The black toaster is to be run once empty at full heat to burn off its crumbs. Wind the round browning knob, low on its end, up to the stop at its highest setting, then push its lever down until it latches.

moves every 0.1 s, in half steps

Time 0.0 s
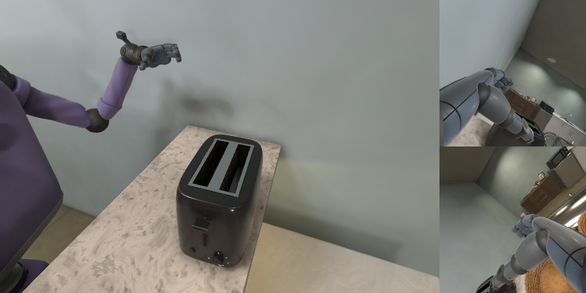C534 R431534234561503579578515440082t517489604i526592607m507592607e353598206 L454546416524512404406528480083t517511604i526408607m507408607e381610441

R497498499 L497498499
Lt509494502i500497499m500497499
Lt536472499i500489497m500489497
Lt550446486i500473488m500473488
Lt538428469i500473486m500473486
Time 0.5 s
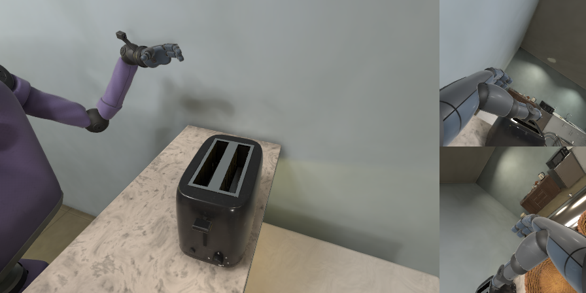C534 R431534234561503579578515440082t517489604i526592607m507592607e353598206 L454546416524513404406528480076t551487604i526396603m507396603e380610441

R497496502 Lt502426460i500479486m500479486
Lt484449470i500489491m500489491
Lt483477487i500492492m500492492
Lt490494498i500498498m500498498
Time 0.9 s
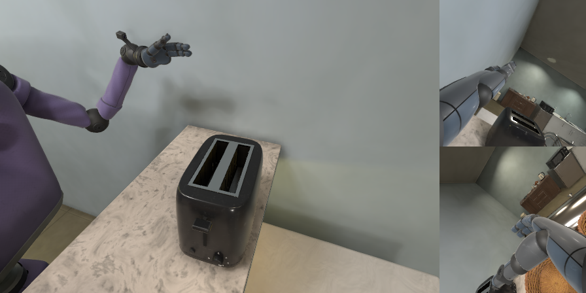C534 R431534234561503579578515440082t517489604i526592607m507592607e353598206 L454546416524513404406528480026t557415564i526374588m507374588e380610441

Lt499500501i500512509m500512509
Lt503503502i500532516m500532516
Lt504504503i500539513m500539513
Lt502503502i500533506m500533506
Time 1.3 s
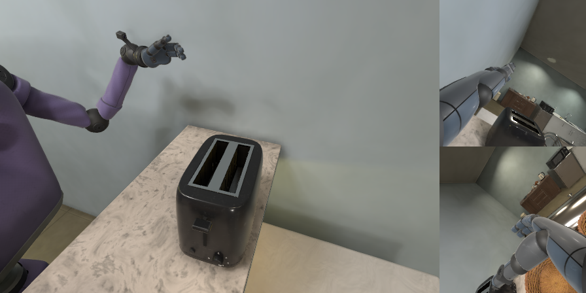C534 R431534234561503579578515440082t517489604i526592607m507592607e353598206 L454546416524513404406528480007t556416566i526394600m507394600e380610441

Lt502502501
Li500510499m500510499
hold
hold
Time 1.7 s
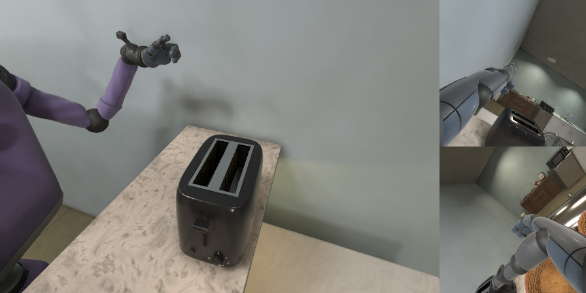C534 R431534234561503579578515440082t517489604i526592607m507592607e353598206 L454546416524513404406528480000t558418568i526421603m507421603e380610441

L505502485506500499500i500501499m500501499
L521510460515500498500
L534518434522500499500
L543524418528500500500
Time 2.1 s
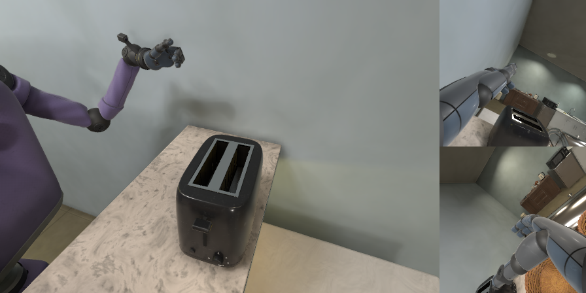C534 R431534234561503579578515440082t517489604i526592607m507592607e353598206 L458548410524519405406530483000t559418568i526422602m507422602e383608440

L548524410531500498500
L549524409531500498500
L548526410531500498500
L548526410533500497500
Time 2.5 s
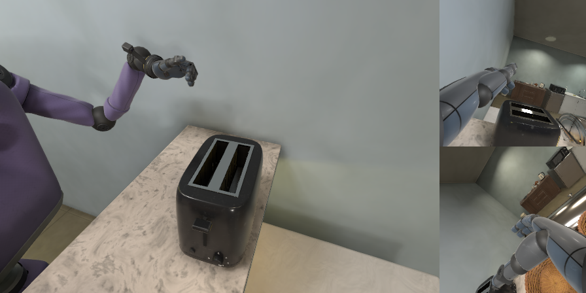C534 R431534234561503579578515440082t517489604i526592607m507592607e353598206 L469555391524540411406534490000t559418568i526422602m507422602e392604435

L548526410533500497500
L548524410531500498500
L548526410531500498500
L548526410531500498500
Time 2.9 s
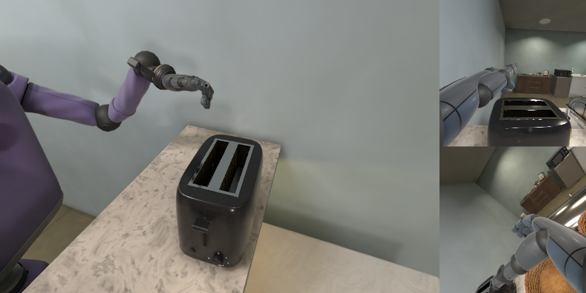C534 R431534234561503579578515440082t517489604i526592607m507592607e353598206 L481562369524562425407536500000t559418568i526422602m507422602e402598425

L548526410531500498500
L548524410531500498500
R497498502 L548524410533500497500
L548526410533500497500
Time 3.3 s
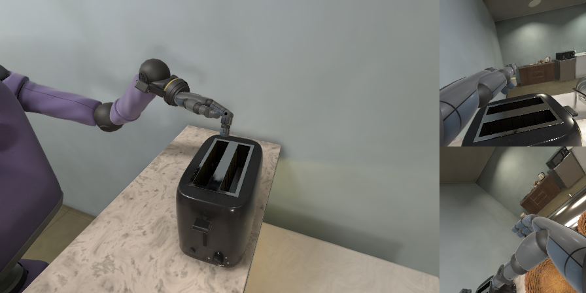C534 R431534234561503579578515440082t517489604i526592607m507592607e353598206 L492569350524578442407536509000t559418568i526422602m507422602e410589411

L549526412531500498500
L549524412530500496500
L545522419529498497500
L538520430524500498500
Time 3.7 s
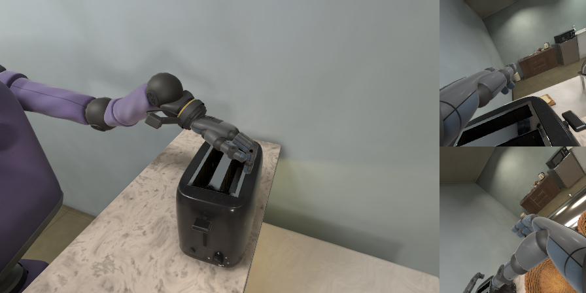C534 R431534234561503579578515440082t517489604i526592607m507592607e353598206 L503575331525589461407534518000t559418568i526422602m507422602e416577392

L530516444520500498500e506426425
L520510463513500499500e499434445
L516504479508498498500e497446451
L512504481506500499500e486448443
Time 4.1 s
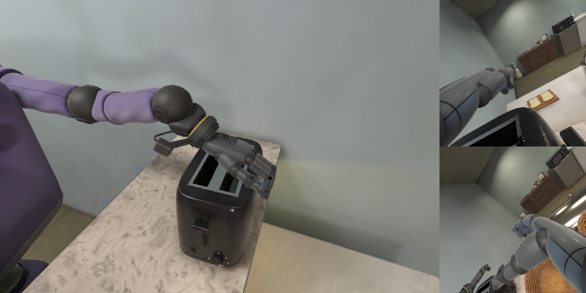C534 R431534233561503579578515440082t517489604i526592607m507592607e353598206 L508578321525592471408532522000t559418568i526422602m507422602e416563380

L509502483506500499500
hold
L496500500502498499500
hold
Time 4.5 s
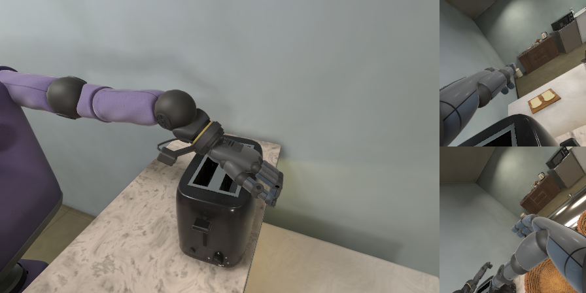C534 R431534233561503579578515440082t517489604i526592607m507592607e352598206 L511579317526593475408532523000t559418568i526422602m507422602e413556371

hold
hold
L492500502
L492516502
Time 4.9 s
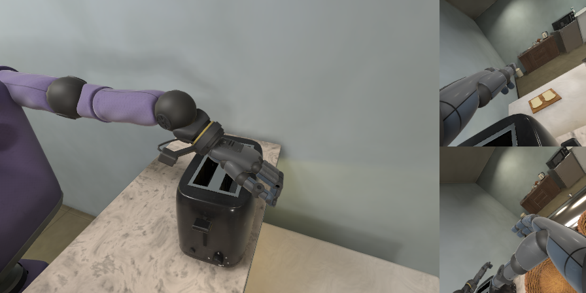C534 R431534234561503579578515440082t517489604i526592607m507592607e352598206 L511580318526593475408532522000t559418568i526422602m507422602e413556371

L491534505
L491548508e510534526
L489550509500502500500e509530532
L478538510e510532550
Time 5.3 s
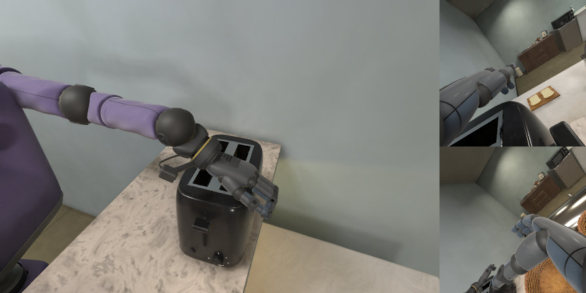C534 R431534234561503579578515440082t517489604i526592607m507592607e352598206 L510588318526593476408532522000t559418568i526422602m507422602e415563376

L464524509498504501500e510536566
L454514512498508501500
L446506515500514500500
L439500514500520500500
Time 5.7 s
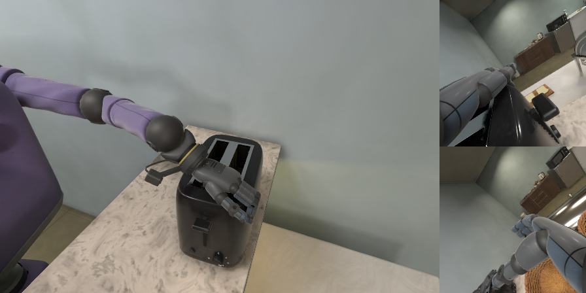C534 R431534234561503580578515440082t517489604i526592607m507592607e353598206 L502593320525593474409532528000t559418568i526420602m507420602e417571392

L436498516501522502500
L437498522499522503500m500503500
L440498528498524501500m500505500
R496496505 L442500531500524500500
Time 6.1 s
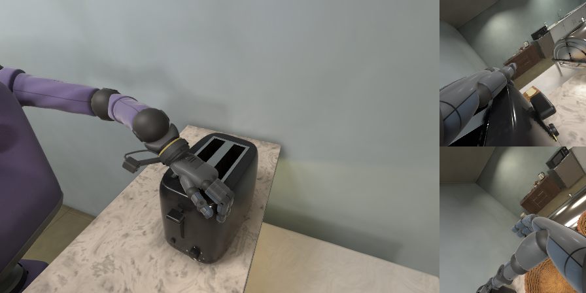C534 R431534233561503580578515440082t517489604i526592607m507592607e353598206 L489593323520593470416532543000t559418568i526418602m507418602e416576406

L443500533500524500500m500506500
L446500535499526503500m500507500
L448500539499526503500
L451500540500524500500m500508500
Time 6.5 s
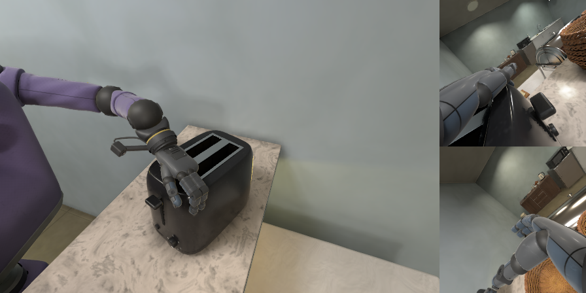C534 R431534233561503580578515440082t517489604i526592607m507592607e353598206 L478593329513593467426532559000t559418568i526418602m507418602e413578418

L457500538500522500500
L465500536499520503500m500509500
L471500533499516503500m500509500
L476500530500512500500m500510500
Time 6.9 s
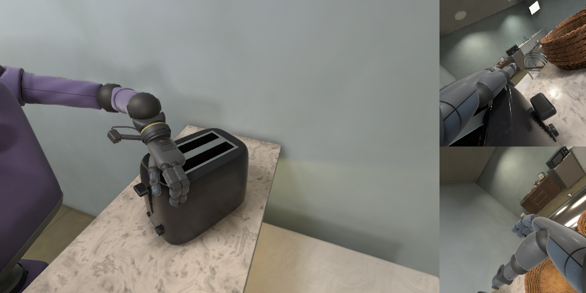C534 R431534233561503580578515440082t517489604i526592607m507592607e353598206 L470593335508593465436532570000t559418568i526419602m507419602e410579426

L483500526500510500500
L489500518501506502500m500510500
L503498501m500510500
L515490487
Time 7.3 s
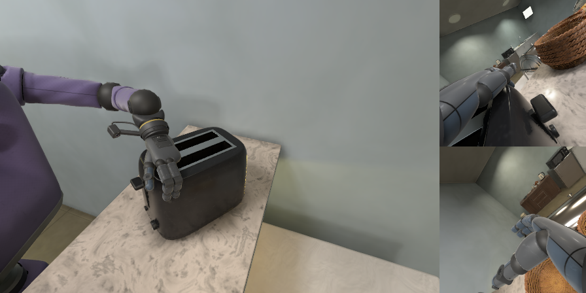C534 R431534234561503579578515440082t517489604i526592607m507592607e353598206 L467593337506594465440531574000t559418568i526422602m507422602e409579428

L519470480m500508500
L516446479m500502500
L511428482m500498500
L507428489m500497500
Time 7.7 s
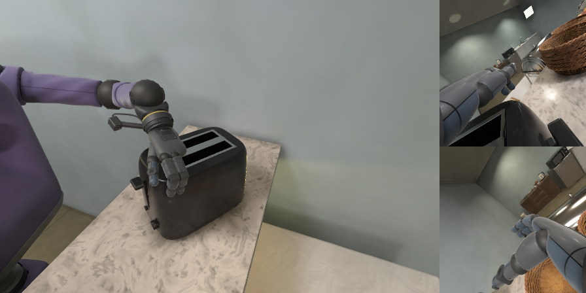C534 R431534234561503579578515440082t517489604i526592607m507592607e353598206 L471583333505594465440531574000t559418568i526424602m507424602e413574421

L502454496
L498484501
Lm500499500
hold
hold
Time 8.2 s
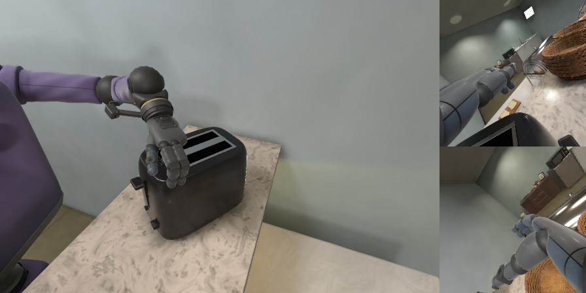C534 R431534234561503579578515440082t517489604i526592607m507592607e352598206 L472578332505594465440531574000t559418568i526422602m507422602e414571420

hold
L495496503
L496496505
hold
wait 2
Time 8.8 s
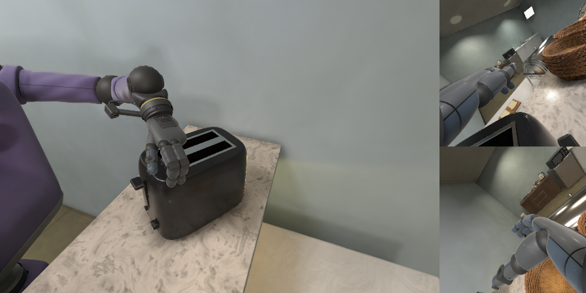C534 R431534234561503579578515440082t517489604i526592607m507592607e353598206 L471578332505594465440531574000t559418568i526422602m507422602e414571420

L473506493509502483500
L447516484518502467500
L431528480525502456500
L429540481531502450500
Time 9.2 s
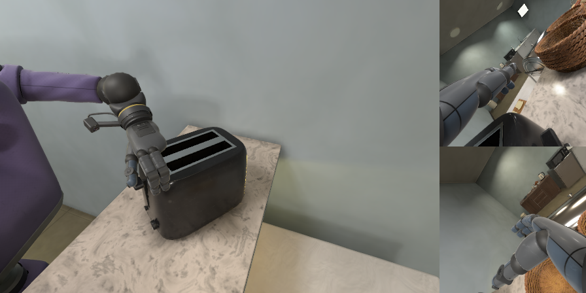C534 R431534234561503580578515440082t517489604i526592607m507592607e352598206 L463582330525594476447534578000t559418568i526422602m507422602e412572423

L436554486532502447500
L448566493532502447500
L457570502529502451500
L465566504527502455500
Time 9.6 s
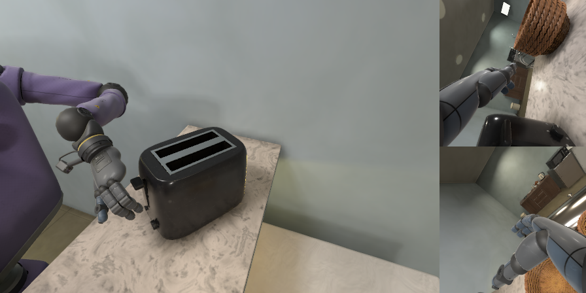C534 R431534234561503580578515440082t517489604i526592607m507592607e353598206 L453595328559581496461533586000t559418568i526422602m507422602e410580424

L471558505523500459500e490538494
L477548504519500468500
L486526504511502482500
hold
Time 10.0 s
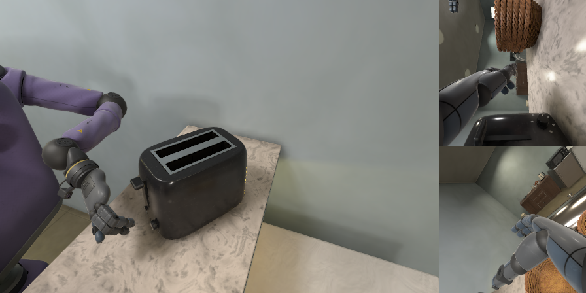C534 R431534234561503579578515440082t517489604i526592607m507592607e353598206 L449605329576565506468529590000t559418568i526422602m507422602e408587423

L498498501501500497500
hold
hold
Lt501501500
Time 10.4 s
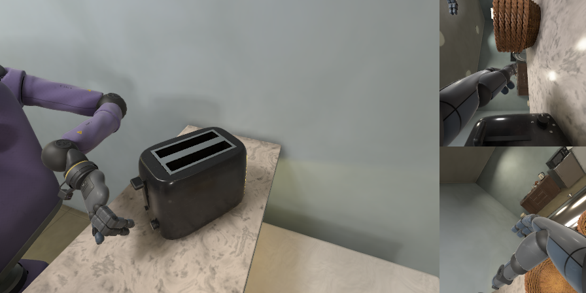C534 R431534234561503579578515440082t517489604i526592607m507592607e353598206 L449605329576564506468529590000t559418568i526422602m507422602e408587423

Lt508512508i500498501m500498501
Lt509538524i500494503m500494503
Lt490563535i500492504m500491504
Lt456577529i500492504m500492504
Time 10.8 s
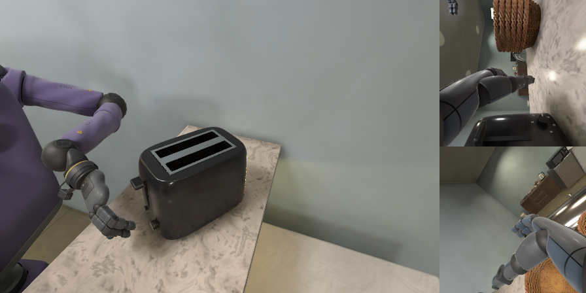C534 R431534234561503579578515440082t517489604i526592607m507592607e353598206 L449605329576564506468529590020t567451590i526416604m507416604e408587422

Lt455558515i500492502m500495502
Lt468532502m500495501
Lt487515497
Lt491507498
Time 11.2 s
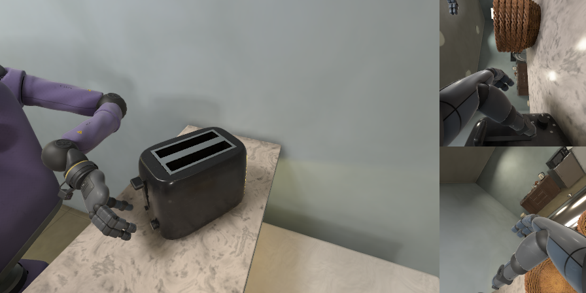C534 R431534234561503579578515440082t517489604i526592607m507592607e353598206 L449605329576564506468529590083t522509605i526408607m507408607e408587422

L498498504t494494500i500506500m500506500
L499502505t496490501i500512500m500512500
L501506506498500501500t499485501i500512500m500512500
L502510508497500499500t500488500i500512500m500512500
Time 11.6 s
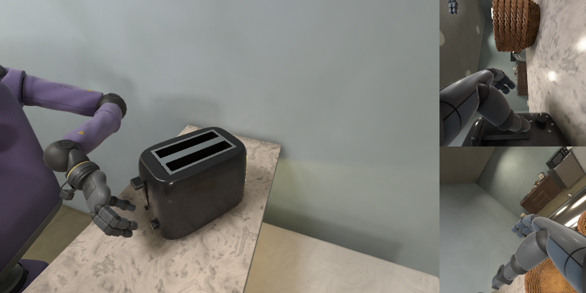C534 R431534234561503579578515440082t517489604i526592607m507592607e353598206 L449606329576565506468529590066t517500606i526418607m507418607e408587423

L502512508t500489500i500512500m500512500
L502514508497502499500t500487500i500512500m500512500
L502512508t500493500i500512500m500512500
L503512510497500499500t500496500i500505500m500505500
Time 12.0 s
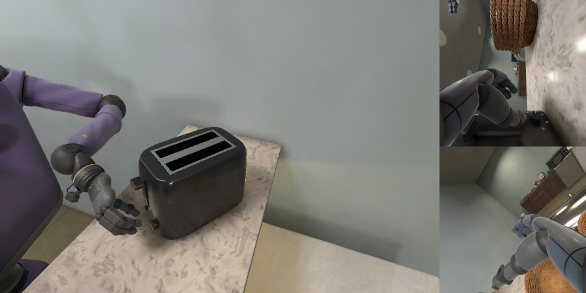C534 R431534234561503579578515440082t517489604i526592607m507592607e353598206 L451609330577564504469531590036t517486606i526434607m507434607e406589425

L502514508497500499500t500497500i500505500m500505500
L502514508497502499500
L502512508497502499500t500499500i500501500m500501500
L502512508497500499500t500495499i500505499m500503499
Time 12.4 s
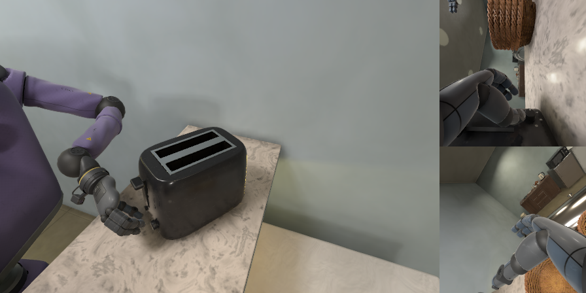C534 R431534234561503579578515440082t517489604i526592607m507592607e353598206 L452613332577564502470533589031t517484606i526437607m507437607e405591427

L501514506496500498500t500500499i500501500m500501500
L501512506t500495499i500504499m500502499
L501512506497502499500t499500500i500499500m500499500
L501510506497502499500
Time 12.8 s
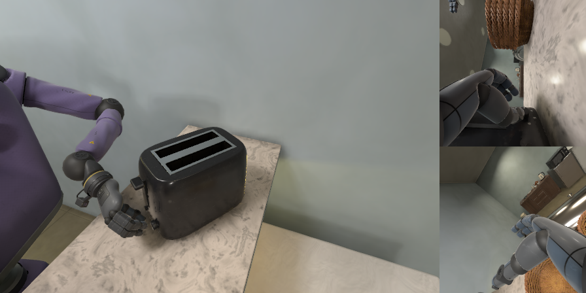C534 R431534234561503579578515440082t517489604i526592607m507592607e353598206 L453616333577563500471535589026t517481605i526439606m507439606e403594428

L500508504497500499500t500501501
L500506504497500499500
L499504503497500499500
L499502503
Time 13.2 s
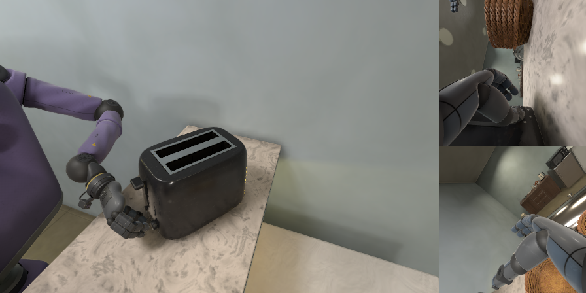C534 R431534234561503579578515440082t517489604i526592607m507592607e353598206 L453617333578563499471537588028t517481606i526438606m507438606e402595429

hold
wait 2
L498500501501500497500
L500504500
L500508500
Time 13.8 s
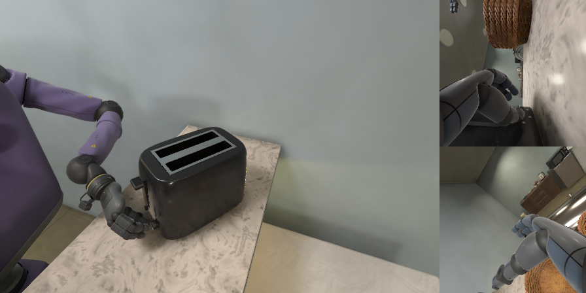C534 R431534234561503579578515440082t517489604i526592607m507592607e353598206 L453618333578562500471537588028t517481606i526438606m507438606e401596428

L501508502
L502508503
L500508504
L501506506
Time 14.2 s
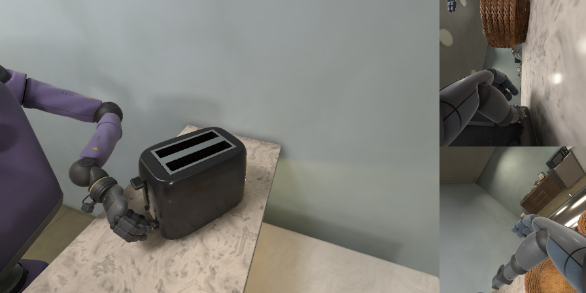C534 R431534234561503579578515440082t517489604i526592607m507592607e353598206 L454621333578562500471537588028t517481606i526438606m507438606e401597428

L503504505
L503500505
L503498505
L504496507e503490505
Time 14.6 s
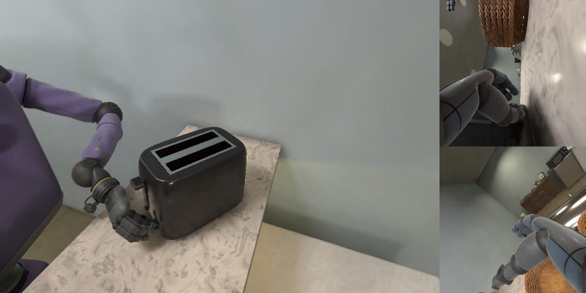C534 R431534234561503579578515440082t517489604i526592607m507592607e353598206 L455621334578562500471537588028t517481606i526438606m507438606e401597429

L503496505
L501498506
L501500506
L498498501
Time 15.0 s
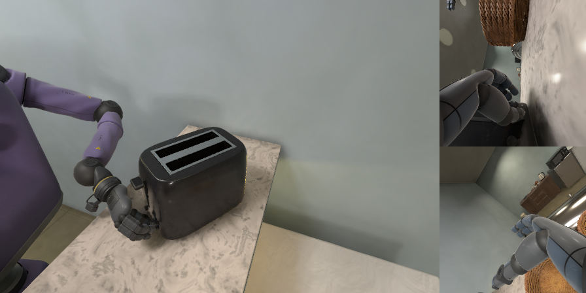C534 R431534234561503579578515440082t517489604i526592607m507592607e352598206 L456621334578562499471537588027t517480606i526438606m507438606e401596429

L498498501
Lt499502499
hold
hold
Lt499501500
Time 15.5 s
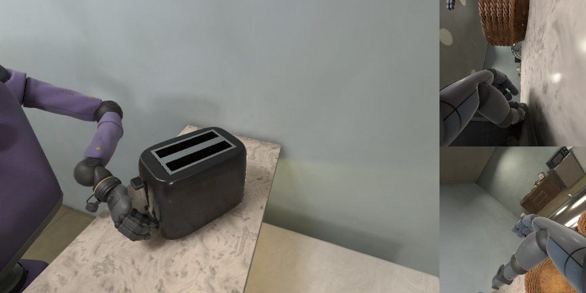C534 R431534234561503579578515440082t517489604i526592607m507592607e353598206 L456621334578562500471537588028t517482605i526438606m507438606e401596429

Li500501500m500501500
L499498503t500498500
L504498502499502498500t500491499i500506499m500503500
L506498503t501486497i500510497m500505499
L505498504t501482495i500513495m500507498
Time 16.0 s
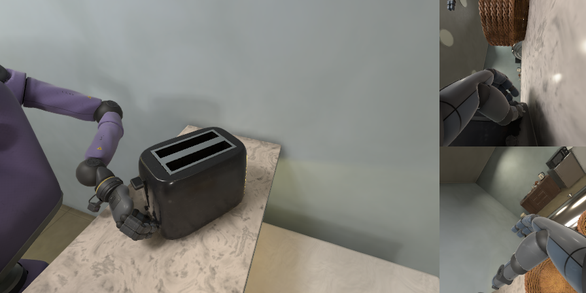C534 R431534234561503579578515440082t517489604i526592607m507592607e353598206 L457622334579562499472537588016t518475604i526443605m507443605e401596429

L502498503501500502500t500487497i500510497
L502498503504500502500t499495499i500505499m500501500
L502496503512498505500t498496499i500504499
L504496502521494509500t498494498i500505498
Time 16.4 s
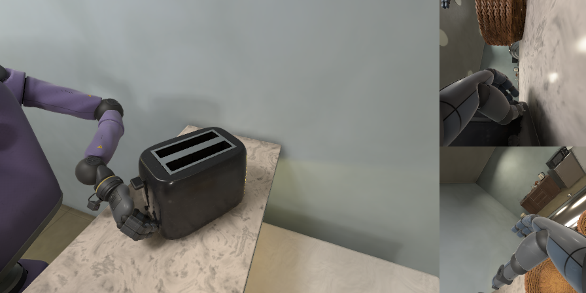C534 R431534234561503579578515440082t517489604i526592607m507592607e353598206 L457621334577564503471531590016t519474604i526443605m507443605e402594429

L505498501530494513500t498491498i500507498m500502500
L505496501541494516500t499489497i500508497m500503499
L504496502546494520500t499487496i500510497m500504499
L503496501545496522500t499486495i500511496
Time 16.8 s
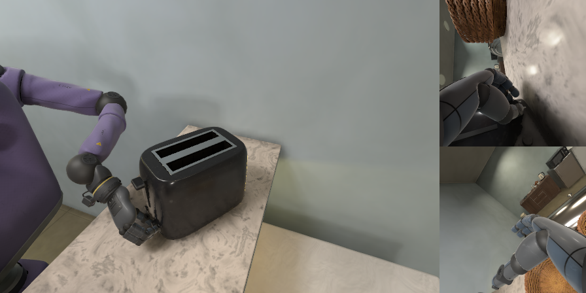C534 R431534233561503579578515440082t517489604i526592607m507592607e353598206 L457621334568569525466500594014t519473604i526444605m507444605e410585421

L504496502544496525500t498486495
L505496504543498526500t498484495i500513496m500506499
L505496504541498527500
L505498504540498530500
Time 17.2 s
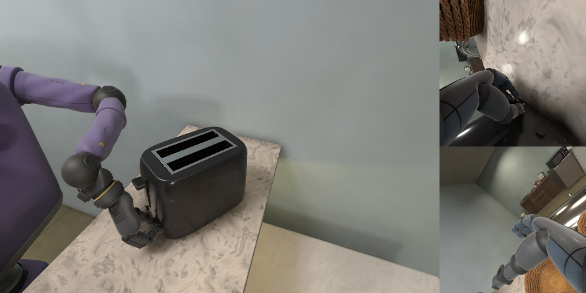C534 R431534233561503579578515440082t517489604i526592607m507592607e353598206 L457621334554570547469465588014t520473605i526444606m507444606e415576409

L505498504540498530500
L505498504540496530500
L506498506540496533500
L505498504537494536500
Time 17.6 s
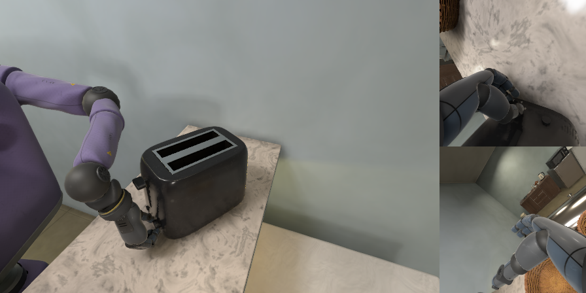C534 R431534233561503579578515440082t517489604i526592607m507592607e353598206 L457621334537565567480435574014t520473605i526444606m507444606e417570394

L506496506534492536500
L503496505533492534500t497483494
L503498505530492529500
L502496503527494524500
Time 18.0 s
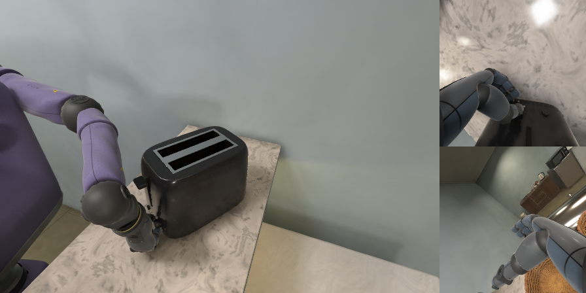C534 R431534233561503579578515440082t517489604i526592607m507592607e353598206 L458621334518554582495417556014t519473605i526444606m507444606e414569375

L501496506519496517500
L500496507509498508500
hold
hold
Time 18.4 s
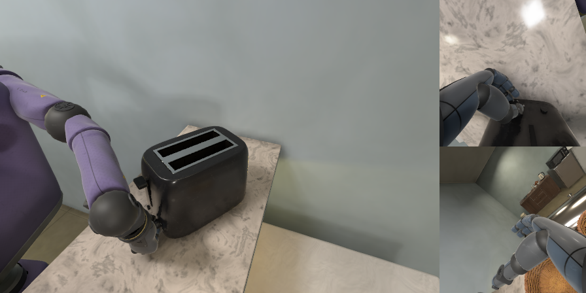C534 R431534233561503579578515440082t517489604i526592607m507592607e353598206 L458621334514550585500414551014t519473605i526444606m507444606e410569366

hold
L496496505t498491497i500507497m500503499
L492496502t500499500i500501500m500501500
L488496500t500502500i500498500m500498500
L485496497499500498500t500504500i500496500m500496500
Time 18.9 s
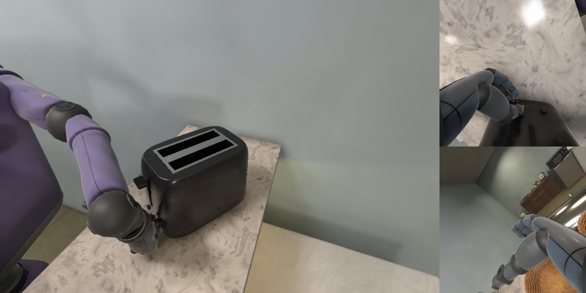C534 R431534234561503579578515440082t517489604i526592607m507592607e353598206 L457621334515550585500414550017t519475605i526442607m507442607e410569366

L484496496490502490500t500506500i500495500m500495500
L484498496480504481500t499506500m500495500e525494559
L487498501475504477500m500498500
L489498502471506470500t499503501
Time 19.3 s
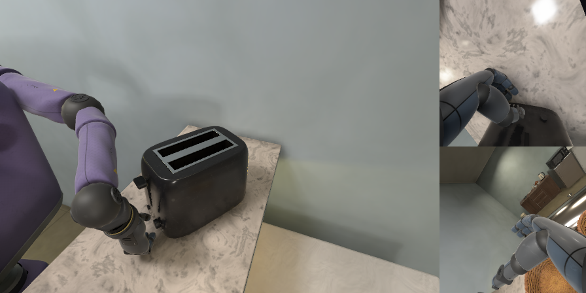C534 R431534234561503580578515440082t517489604i526592607m507592607e352598206 L455621332523557579491421560028t518481605i526437607m507437607e415568378

L492498502466508464500
L493498504461506460500t499501500
L492498507452504456500
L491498505444504454500
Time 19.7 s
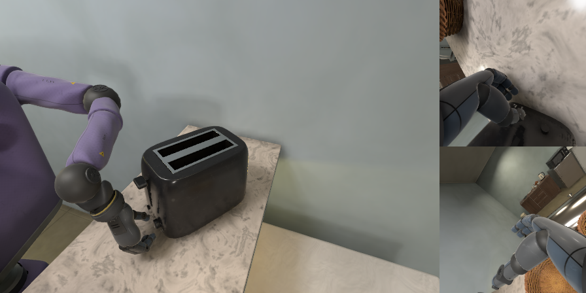C534 R431534233561503580578515440082t517489604i526592607m507592607e352598206 L455621332544567559473447581030t517482606i526437607m507437607e417570397

L490500506437504455500
L490500506435502454500
L491500505430504459500
L493500504432506465500
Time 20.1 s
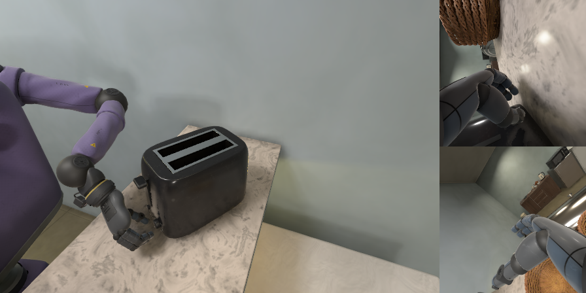C534 R431534234561503580578515440082t517489604i526592607m507592607e352598206 L454622332568569524465501594030t517482605i526437607m507437607e411582418

L497500506440506472500
L501500509454506480500t500499500i500501500m500501500e457552545
L506500510475506489500t500495499i500504499m500502499
L509498508t499500500i500501500m500501500
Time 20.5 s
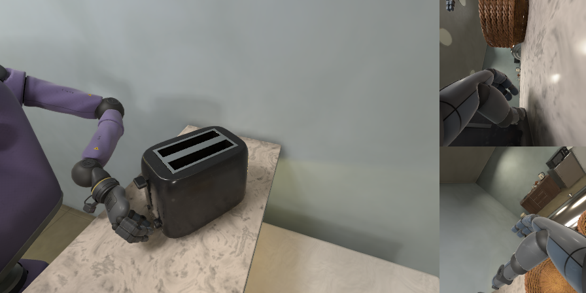C534 R431534234561503580578515440082t517489604i526592607m507592607e352598206 L455621333578562498472538588028t517481605i526438606m507438606e403593429

L509498508t500494499i500505499m500502499
L507498508t500497500i500504500m500504500
L504498507i500503500m500501500
L503498505t500492499i500506499m500503500
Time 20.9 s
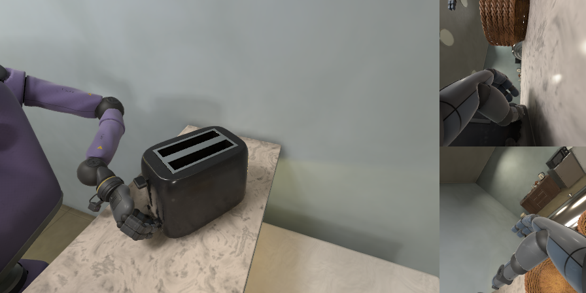C534 R431534234561503579578515440082t517489604i526592607m507592607e353598206 L457622334578562498472538588020t517477605i526442606m507442606e402593430

L500498504503498501500t500498501i500504501m500504501
L499496503508498502500t500499501
L501496502517496506500t499504501i500504500m500498500
L503498501527494510500i500506499
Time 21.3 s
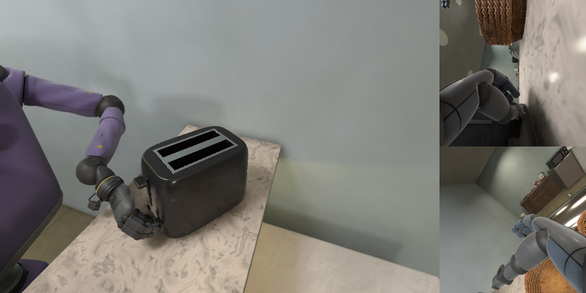C534 R431534233561503579578515440082t517489604i526592607m507592607e352598206 L457621334577564503470531590016t517476606i526444607m507444607e404590428

L503498501536494514500
L503496501542494517500
L504496502544494521500t500501500
L502496503544496525500i500505500
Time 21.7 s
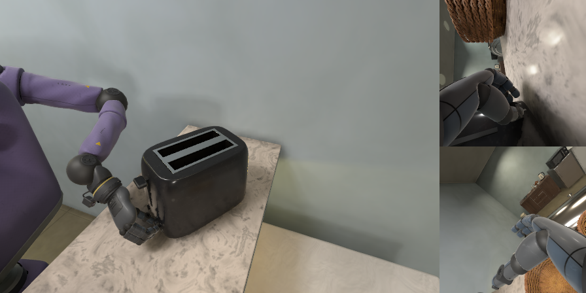C534 R431534233561503579578515440082t517489604i526592607m507592607e353598206 L457622334568569525465500594018t517478606i526445607m507445607e412580419

L502496503543498526500
L505496504541498527500t500497500i500501500m500501500e522450441
L505496504540498530500t501489498i500506498m500504499
L505496504540498530500t501482495i500512496m500507498
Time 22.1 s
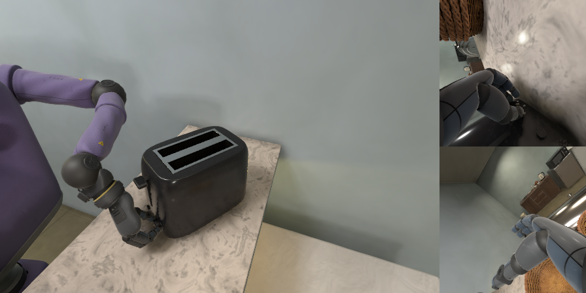C534 R431534233561503579578515440082t517489604i526592607m507592607e352598206 L457621334556570545468469589018t517477606i526444607m507444607e417570407

L505498504539498531500t502479493i500515494m500509497
L505498504539496531500t501480493
L505498504537494532500i500515494m500509497
L505496504533492534500
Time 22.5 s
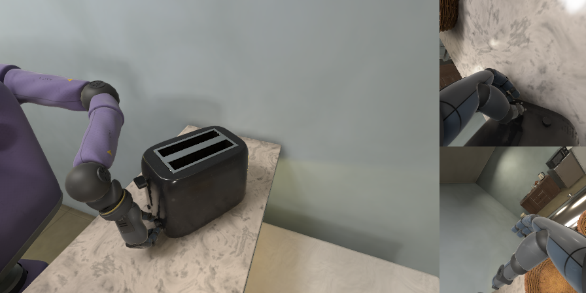C534 R431534233561503579578515440082t517489604i526592607m507592607e352598206 L457621334537564567480435573014t518475605i526445606m507445607e417566391

L505496504533492534500e483512415
L505496504532492532500
L502496503528492528500
L500496504523494519500
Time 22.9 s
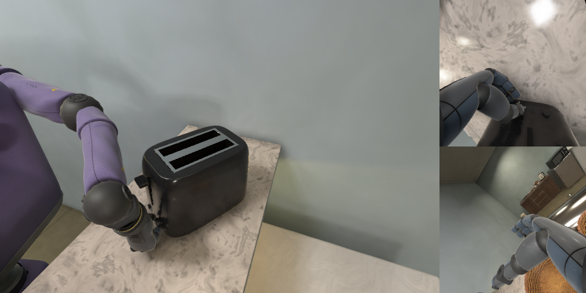C534 R431534233561503579578515440082t517489604i526592607m507592607e352598206 L458621334518554582496417556014t520475606i526446606m507446606e413568372

L499496505515496510500t497480493m500508497
L497494506506498503500
hold
hold
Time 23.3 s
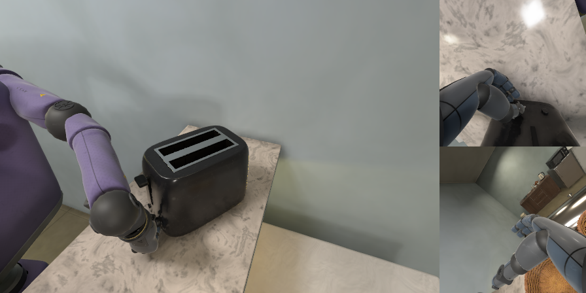C534 R431534233561503579578515440082t517489604i526592607m507592607e352598206 L458621334514550585500414551013t520475606i526446606m507446606e410568366

L495494503t497484495i500511496m500506498
L493494500t498494498i500504498m500502499
L492496498t500501500i500499500m500499500
L489494497499500498500t500503500i500497500m500497500
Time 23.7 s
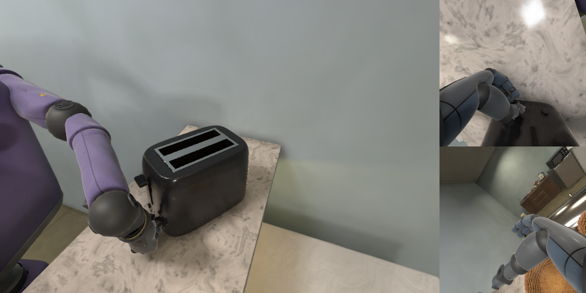C534 R431534234561503579578515440082t517489604i526592607m507592607e352598206 L457621334514550585500414550014t520475606i526445606m507445606e410568366

L483490494492502491500t500505500i500495500m500495500
L477484492484504484500t499507500i500494500m500493500
L475480493477502481500t498505500m500495500
L473474493469498478500t497502500
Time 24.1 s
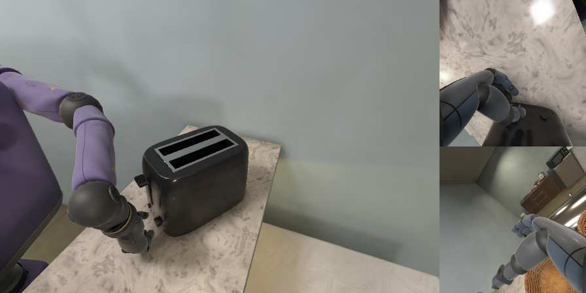C534 R431534234561503580578515440082t517489604i526592607m507592607e352598206 L454618332521556580492420559027t519481606i526439606m507439606e414567376

L469468495463494475500
L471462503457488477500
L475460509453482479500
L476460511451480480500
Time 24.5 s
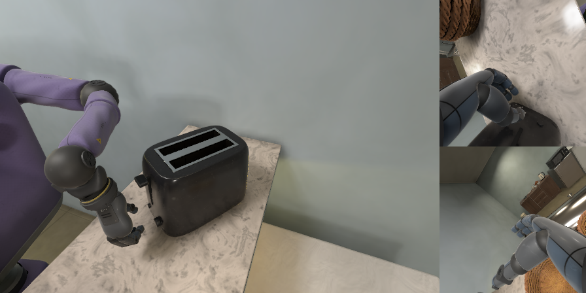C534 R431534233561503580578515440082t517489604i526592607m507592607e352598206 L449611331527574562473444578028t517482606i526438606m507438606e417566395

L476462511451480480500
L476462511452478481500
L476462511452478481500
L476462511453480479500
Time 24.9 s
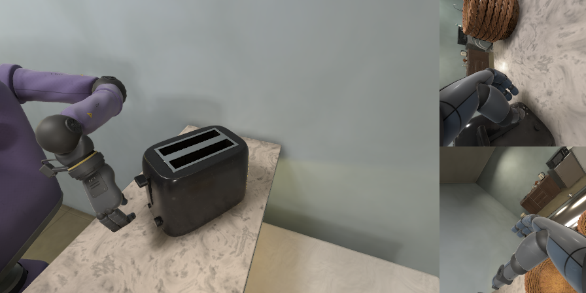C534 R431534234561503580578515440082t517489604i526592607m507592607e352598206 L445604333531587537454480586028t517482606i526438606m507438606e416569411

L477464513453480479500e484518557
L480464514452480481500
L485464513452480481500
L492466518453480479500
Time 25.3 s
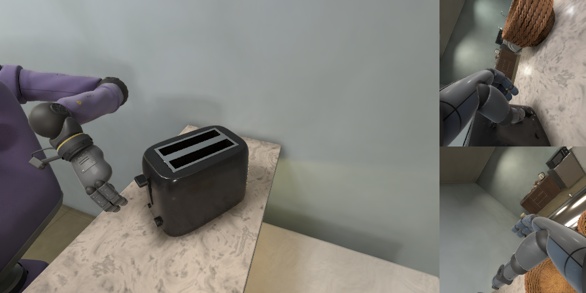C534 R431534234561503580578515440082t517489604i526592607m507592607e352598206 L441596334541590511441518579028t517482606i526438606m507438606e412574423

L499466522453480479500
L503468521454480480500
L505470520454480480500
L505476520457482481500
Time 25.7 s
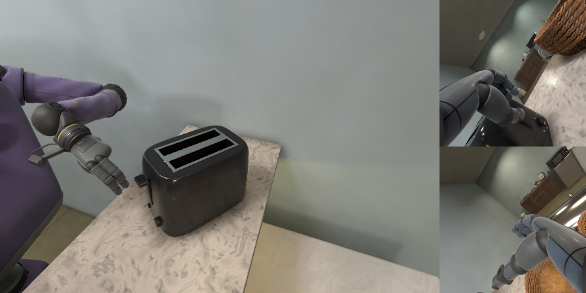C534 R431534234561503580578515440082t517489604i526592607m507592607e352598206 L443589338555583487435551556028t517482606i526438606m507438606e406583431

L509484520462484482500e473538520
L513496518469486486500e475534517
L514504517475488489500
L509504511484494493500
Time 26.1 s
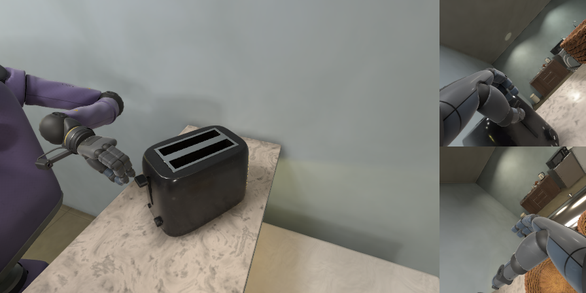C534 R431534234561503580578515440082t517489604i526592607m507592607e353598206 L446588341565572475437569534028t517482606i526438606m507438606e400591435

hold
hold
hold
L500508507503496501500
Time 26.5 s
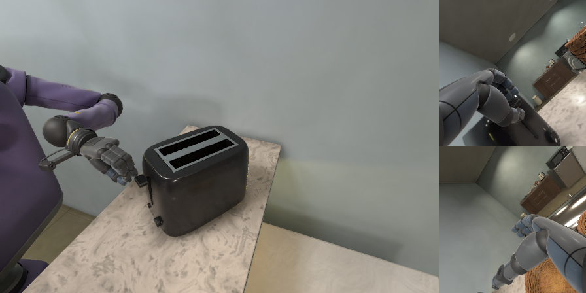C534 R431534234561503579578515440082t517489604i526592607m507592607e353598206 L447588342566570474437571532028t517482606i526438606m507438606e399592436

L503520512
L502528511
L499530505
L497538502
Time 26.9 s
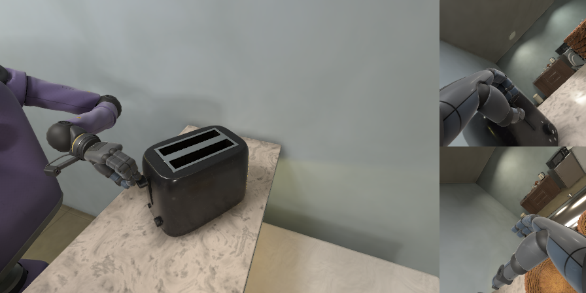C534 R431534234561503579578515440082t517489604i526592607m507592607e353598206 L447593343567570476437571532029t517482606i526437606m507437606e397595437

L497548502501498502500e488518503
L498552504m500502500
L499552503m500503500
L499552503m500504500
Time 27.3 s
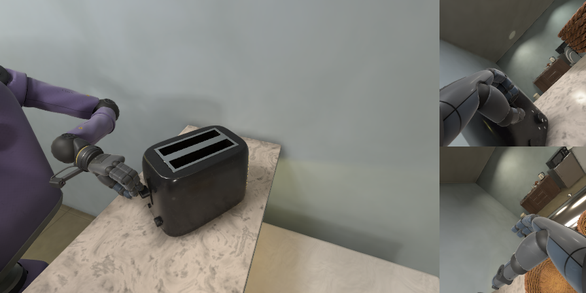C534 R431534234561503579578515440082t517489604i526592607m507592607e353598206 L447602343567570476437571531031t517482606i526435607m507435607e394599437

L499548503
L499542503m500505500
L499536503m500506500
L499532503m500507499
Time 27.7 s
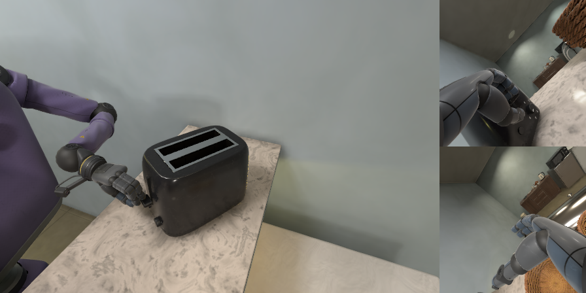C534 R431534234561503579578515440082t517489604i526592607m507592607e353598206 L447610344567570476437571531029t517482606i526437607m507437607e391602437

L498516501m500504500
L497512502m500504500
Lm500504499
Lm500505499
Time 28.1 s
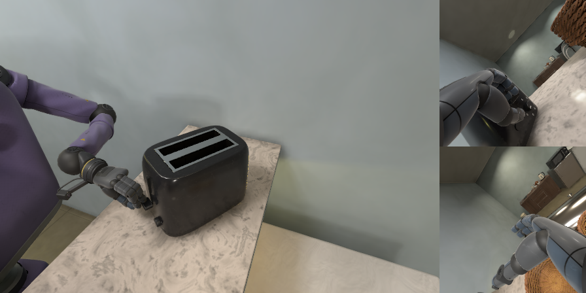C534 R431534234561503579578515440082t517489604i526592607m507592607e353598206 L447611344568570476437571531030t517482606i526436607m507436607e391603437

hold
L498506501m500506499
L498490501
L494474501500504504500m500507499e514478504
L478464506502512503500
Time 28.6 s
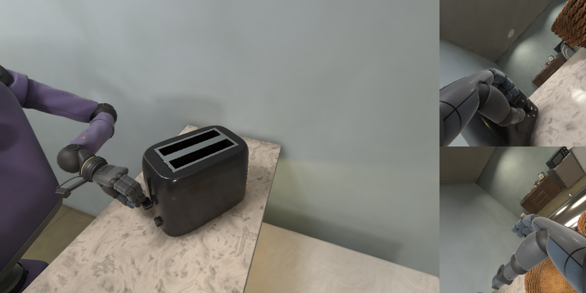C534 R431534234561503579578515440082t517489604i526592607m507592607e353598206 L447609343566571476436570532027t517482606i526439606m507439606e392601437

L460462518503524505500m500501500
L455470546505534509500m500499500
L461478573508540509500m500498500
L468482590508544509500
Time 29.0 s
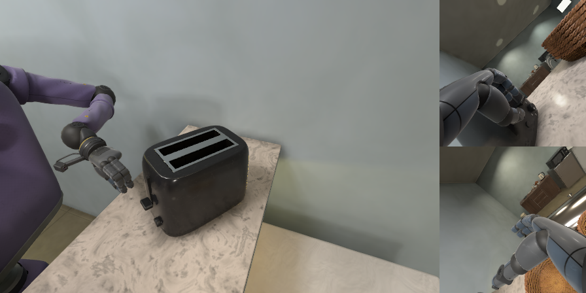C534 R431534234561503580578515440082t517489604i526592607m507592607e353598206 L439603352556575465442565549027t517481606i526439606m507439606e386588453

L476484590506544510500
L489488566503532510500
L504492539500520504500
L509498525502514503500
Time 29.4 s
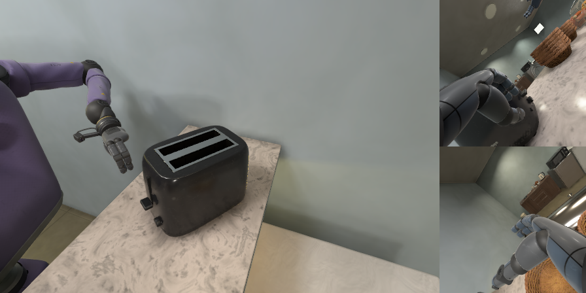C534 R431534234561503579578515440082t517489604i526592607m507592607e353598206 L436601366542579455453561564028t517481606i526438606m507438606e374572467

L509498525502512503500
L507496524502512503500
L508496523501512502500
L511496519501512502500
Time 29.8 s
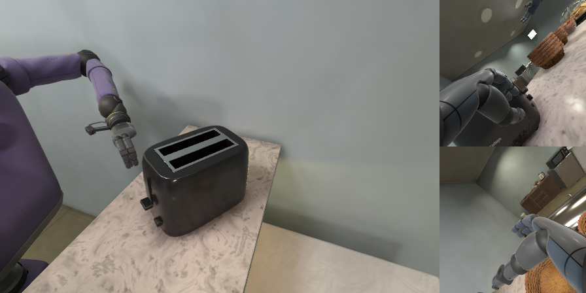C534 R431534234561503580578515440082t517489604i526592607m507592607e353598206 L438601370536581453457559569028t517481606i526438606m507438606e374563468

L513496518501510502500
L512496516501508502500
L510498517501508502500
L510498517503508501500
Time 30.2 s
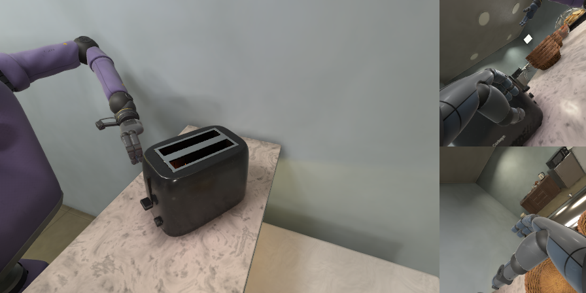C534 R431534234561503579578515440082t517489604i526592607m507592607e353598206 L441601374532581451462558572028t517481606i526438606m507438606e377551466

L512498516504508502500
L514504501
L519510480
L517512465500496500500
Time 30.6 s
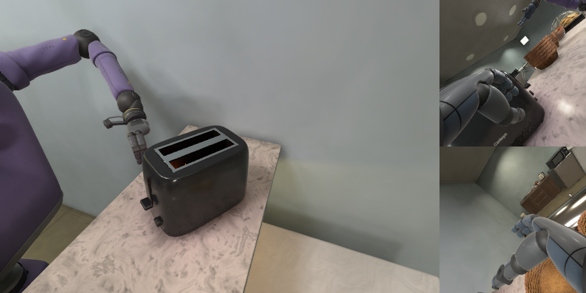C534 R431534234561503579578515440082t517489604i526592607m507592607e353598206 L445602374529582451464557574028t517481606i526438606m507438606e382547463

L516504459500490500500
L514500455500486500500
L515500454502482499500e517578490
L520500454502482499500
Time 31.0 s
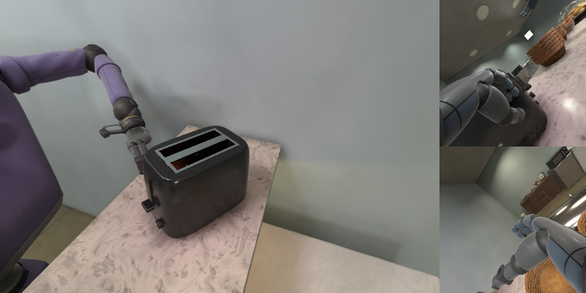C534 R431534234561503579578515440082t517489604i526592607m507592607e353598206 L448603365533583454457556571025t517481606i526441605m507441605e386560461

L527498447499478498500m500496501
L532498443499476498500
L534498443499472498500m500495502
L534496443501472497500m500494502
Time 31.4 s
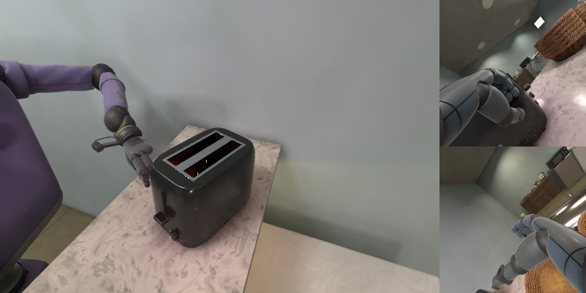C534 R431534234561503579578515440082t517489604i526592607m507592607e353598206 L454603353541582460446557562025t517481606i526441606m507441606e392574453

L533496449502472499500m500493502
L533496453500474500500m500493502e542524441
L533498460499478498500m500493502
L530498469501482497500m500492502
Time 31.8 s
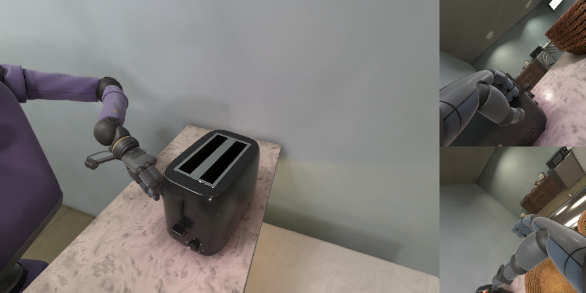C534 R431534234561503579578515440082t517489604i526592607m507592607e353598206 L461603343547582468435557551026t517481606i526440606m507440606e401581441

L524496477501486497500
L519496485501488497500m500492502
L501492495500492500500t500509499i500490500m500482500
L477486508t500505500i500493500m500484501
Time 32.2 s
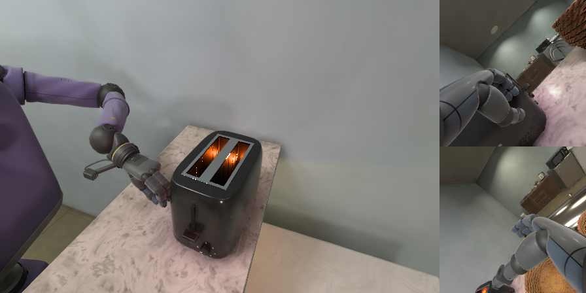C534 R431534234561503579578515440082t517489604i526592607m507592607e353598206 L464603340550582473431557546031t517483606i526436607m507436607e404583435

L460474518t500510500i500490500m500479499
L454466520t500513500i500491500m500486499
L457462518t500512500i500493500m500491500
L462466515t500518499i500485500m500485500
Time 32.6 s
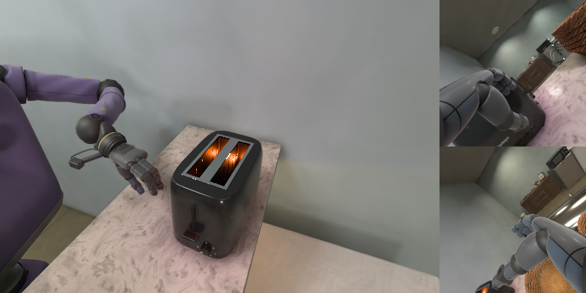C534 R431534234561503579578515440082t517489604i526592607m507592607e352598206 L456597343550582473431557546061t517497606i526420607m507420607e401581440

L474476510t500515498i500488500e496482514
hold
Lt500504499
hold
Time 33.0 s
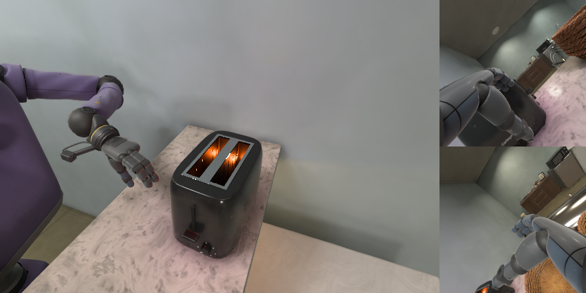C534 R431534234561503579578515440082t517489604i526592607m507592607e352598206 L453594344550582473431557546083t517511604i526408607m507408607e401579442

hold
hold
L480478509
L462456517
L451446523
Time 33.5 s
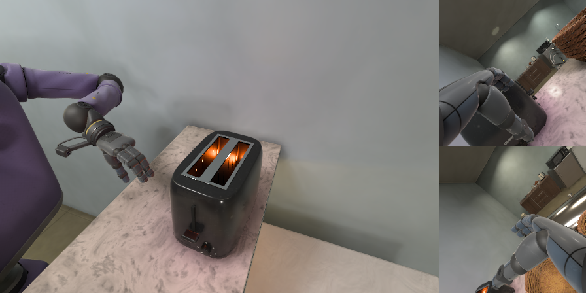C534 R431534234561503580578515440082t517489604i526592607m507592607e352598206 L449590346550582473432557546083t517511604i526408607m507408607e400577444

L451446523
L456450520
L463458516
L478476510
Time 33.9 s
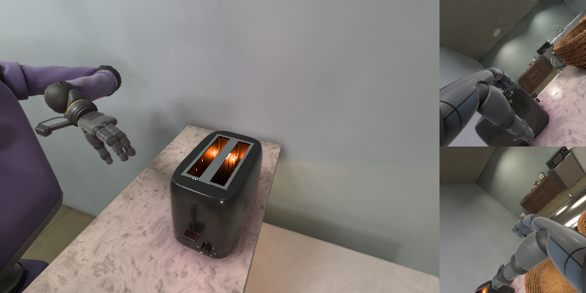C534 R431534234561503579578515440082t517489604i526592607m507592607e352598206 L440580350550582473432557546083t517511604i526408607m507408607e398571448

L490490503
hold
hold
hold
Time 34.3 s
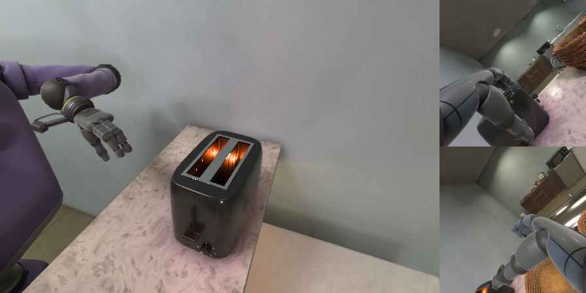C534 R431534234561503579578515440082t517489604i526592607m507592607e352598206 L439579350550582473432557546083t517511604i526408607m507408607e398571448

hold
hold
hold
hold
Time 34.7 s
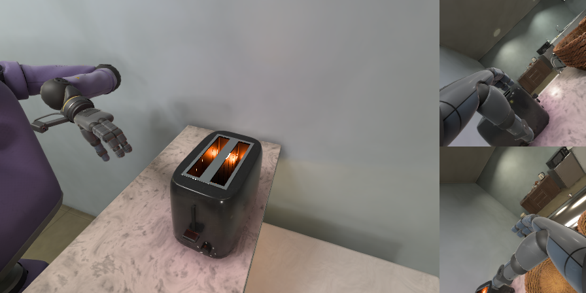C534 R431534234561503579578515440082t517489604i526592607m507592607e352598206 L439579350550582473432557546083t517511604i526408607m507408607e398571448

done
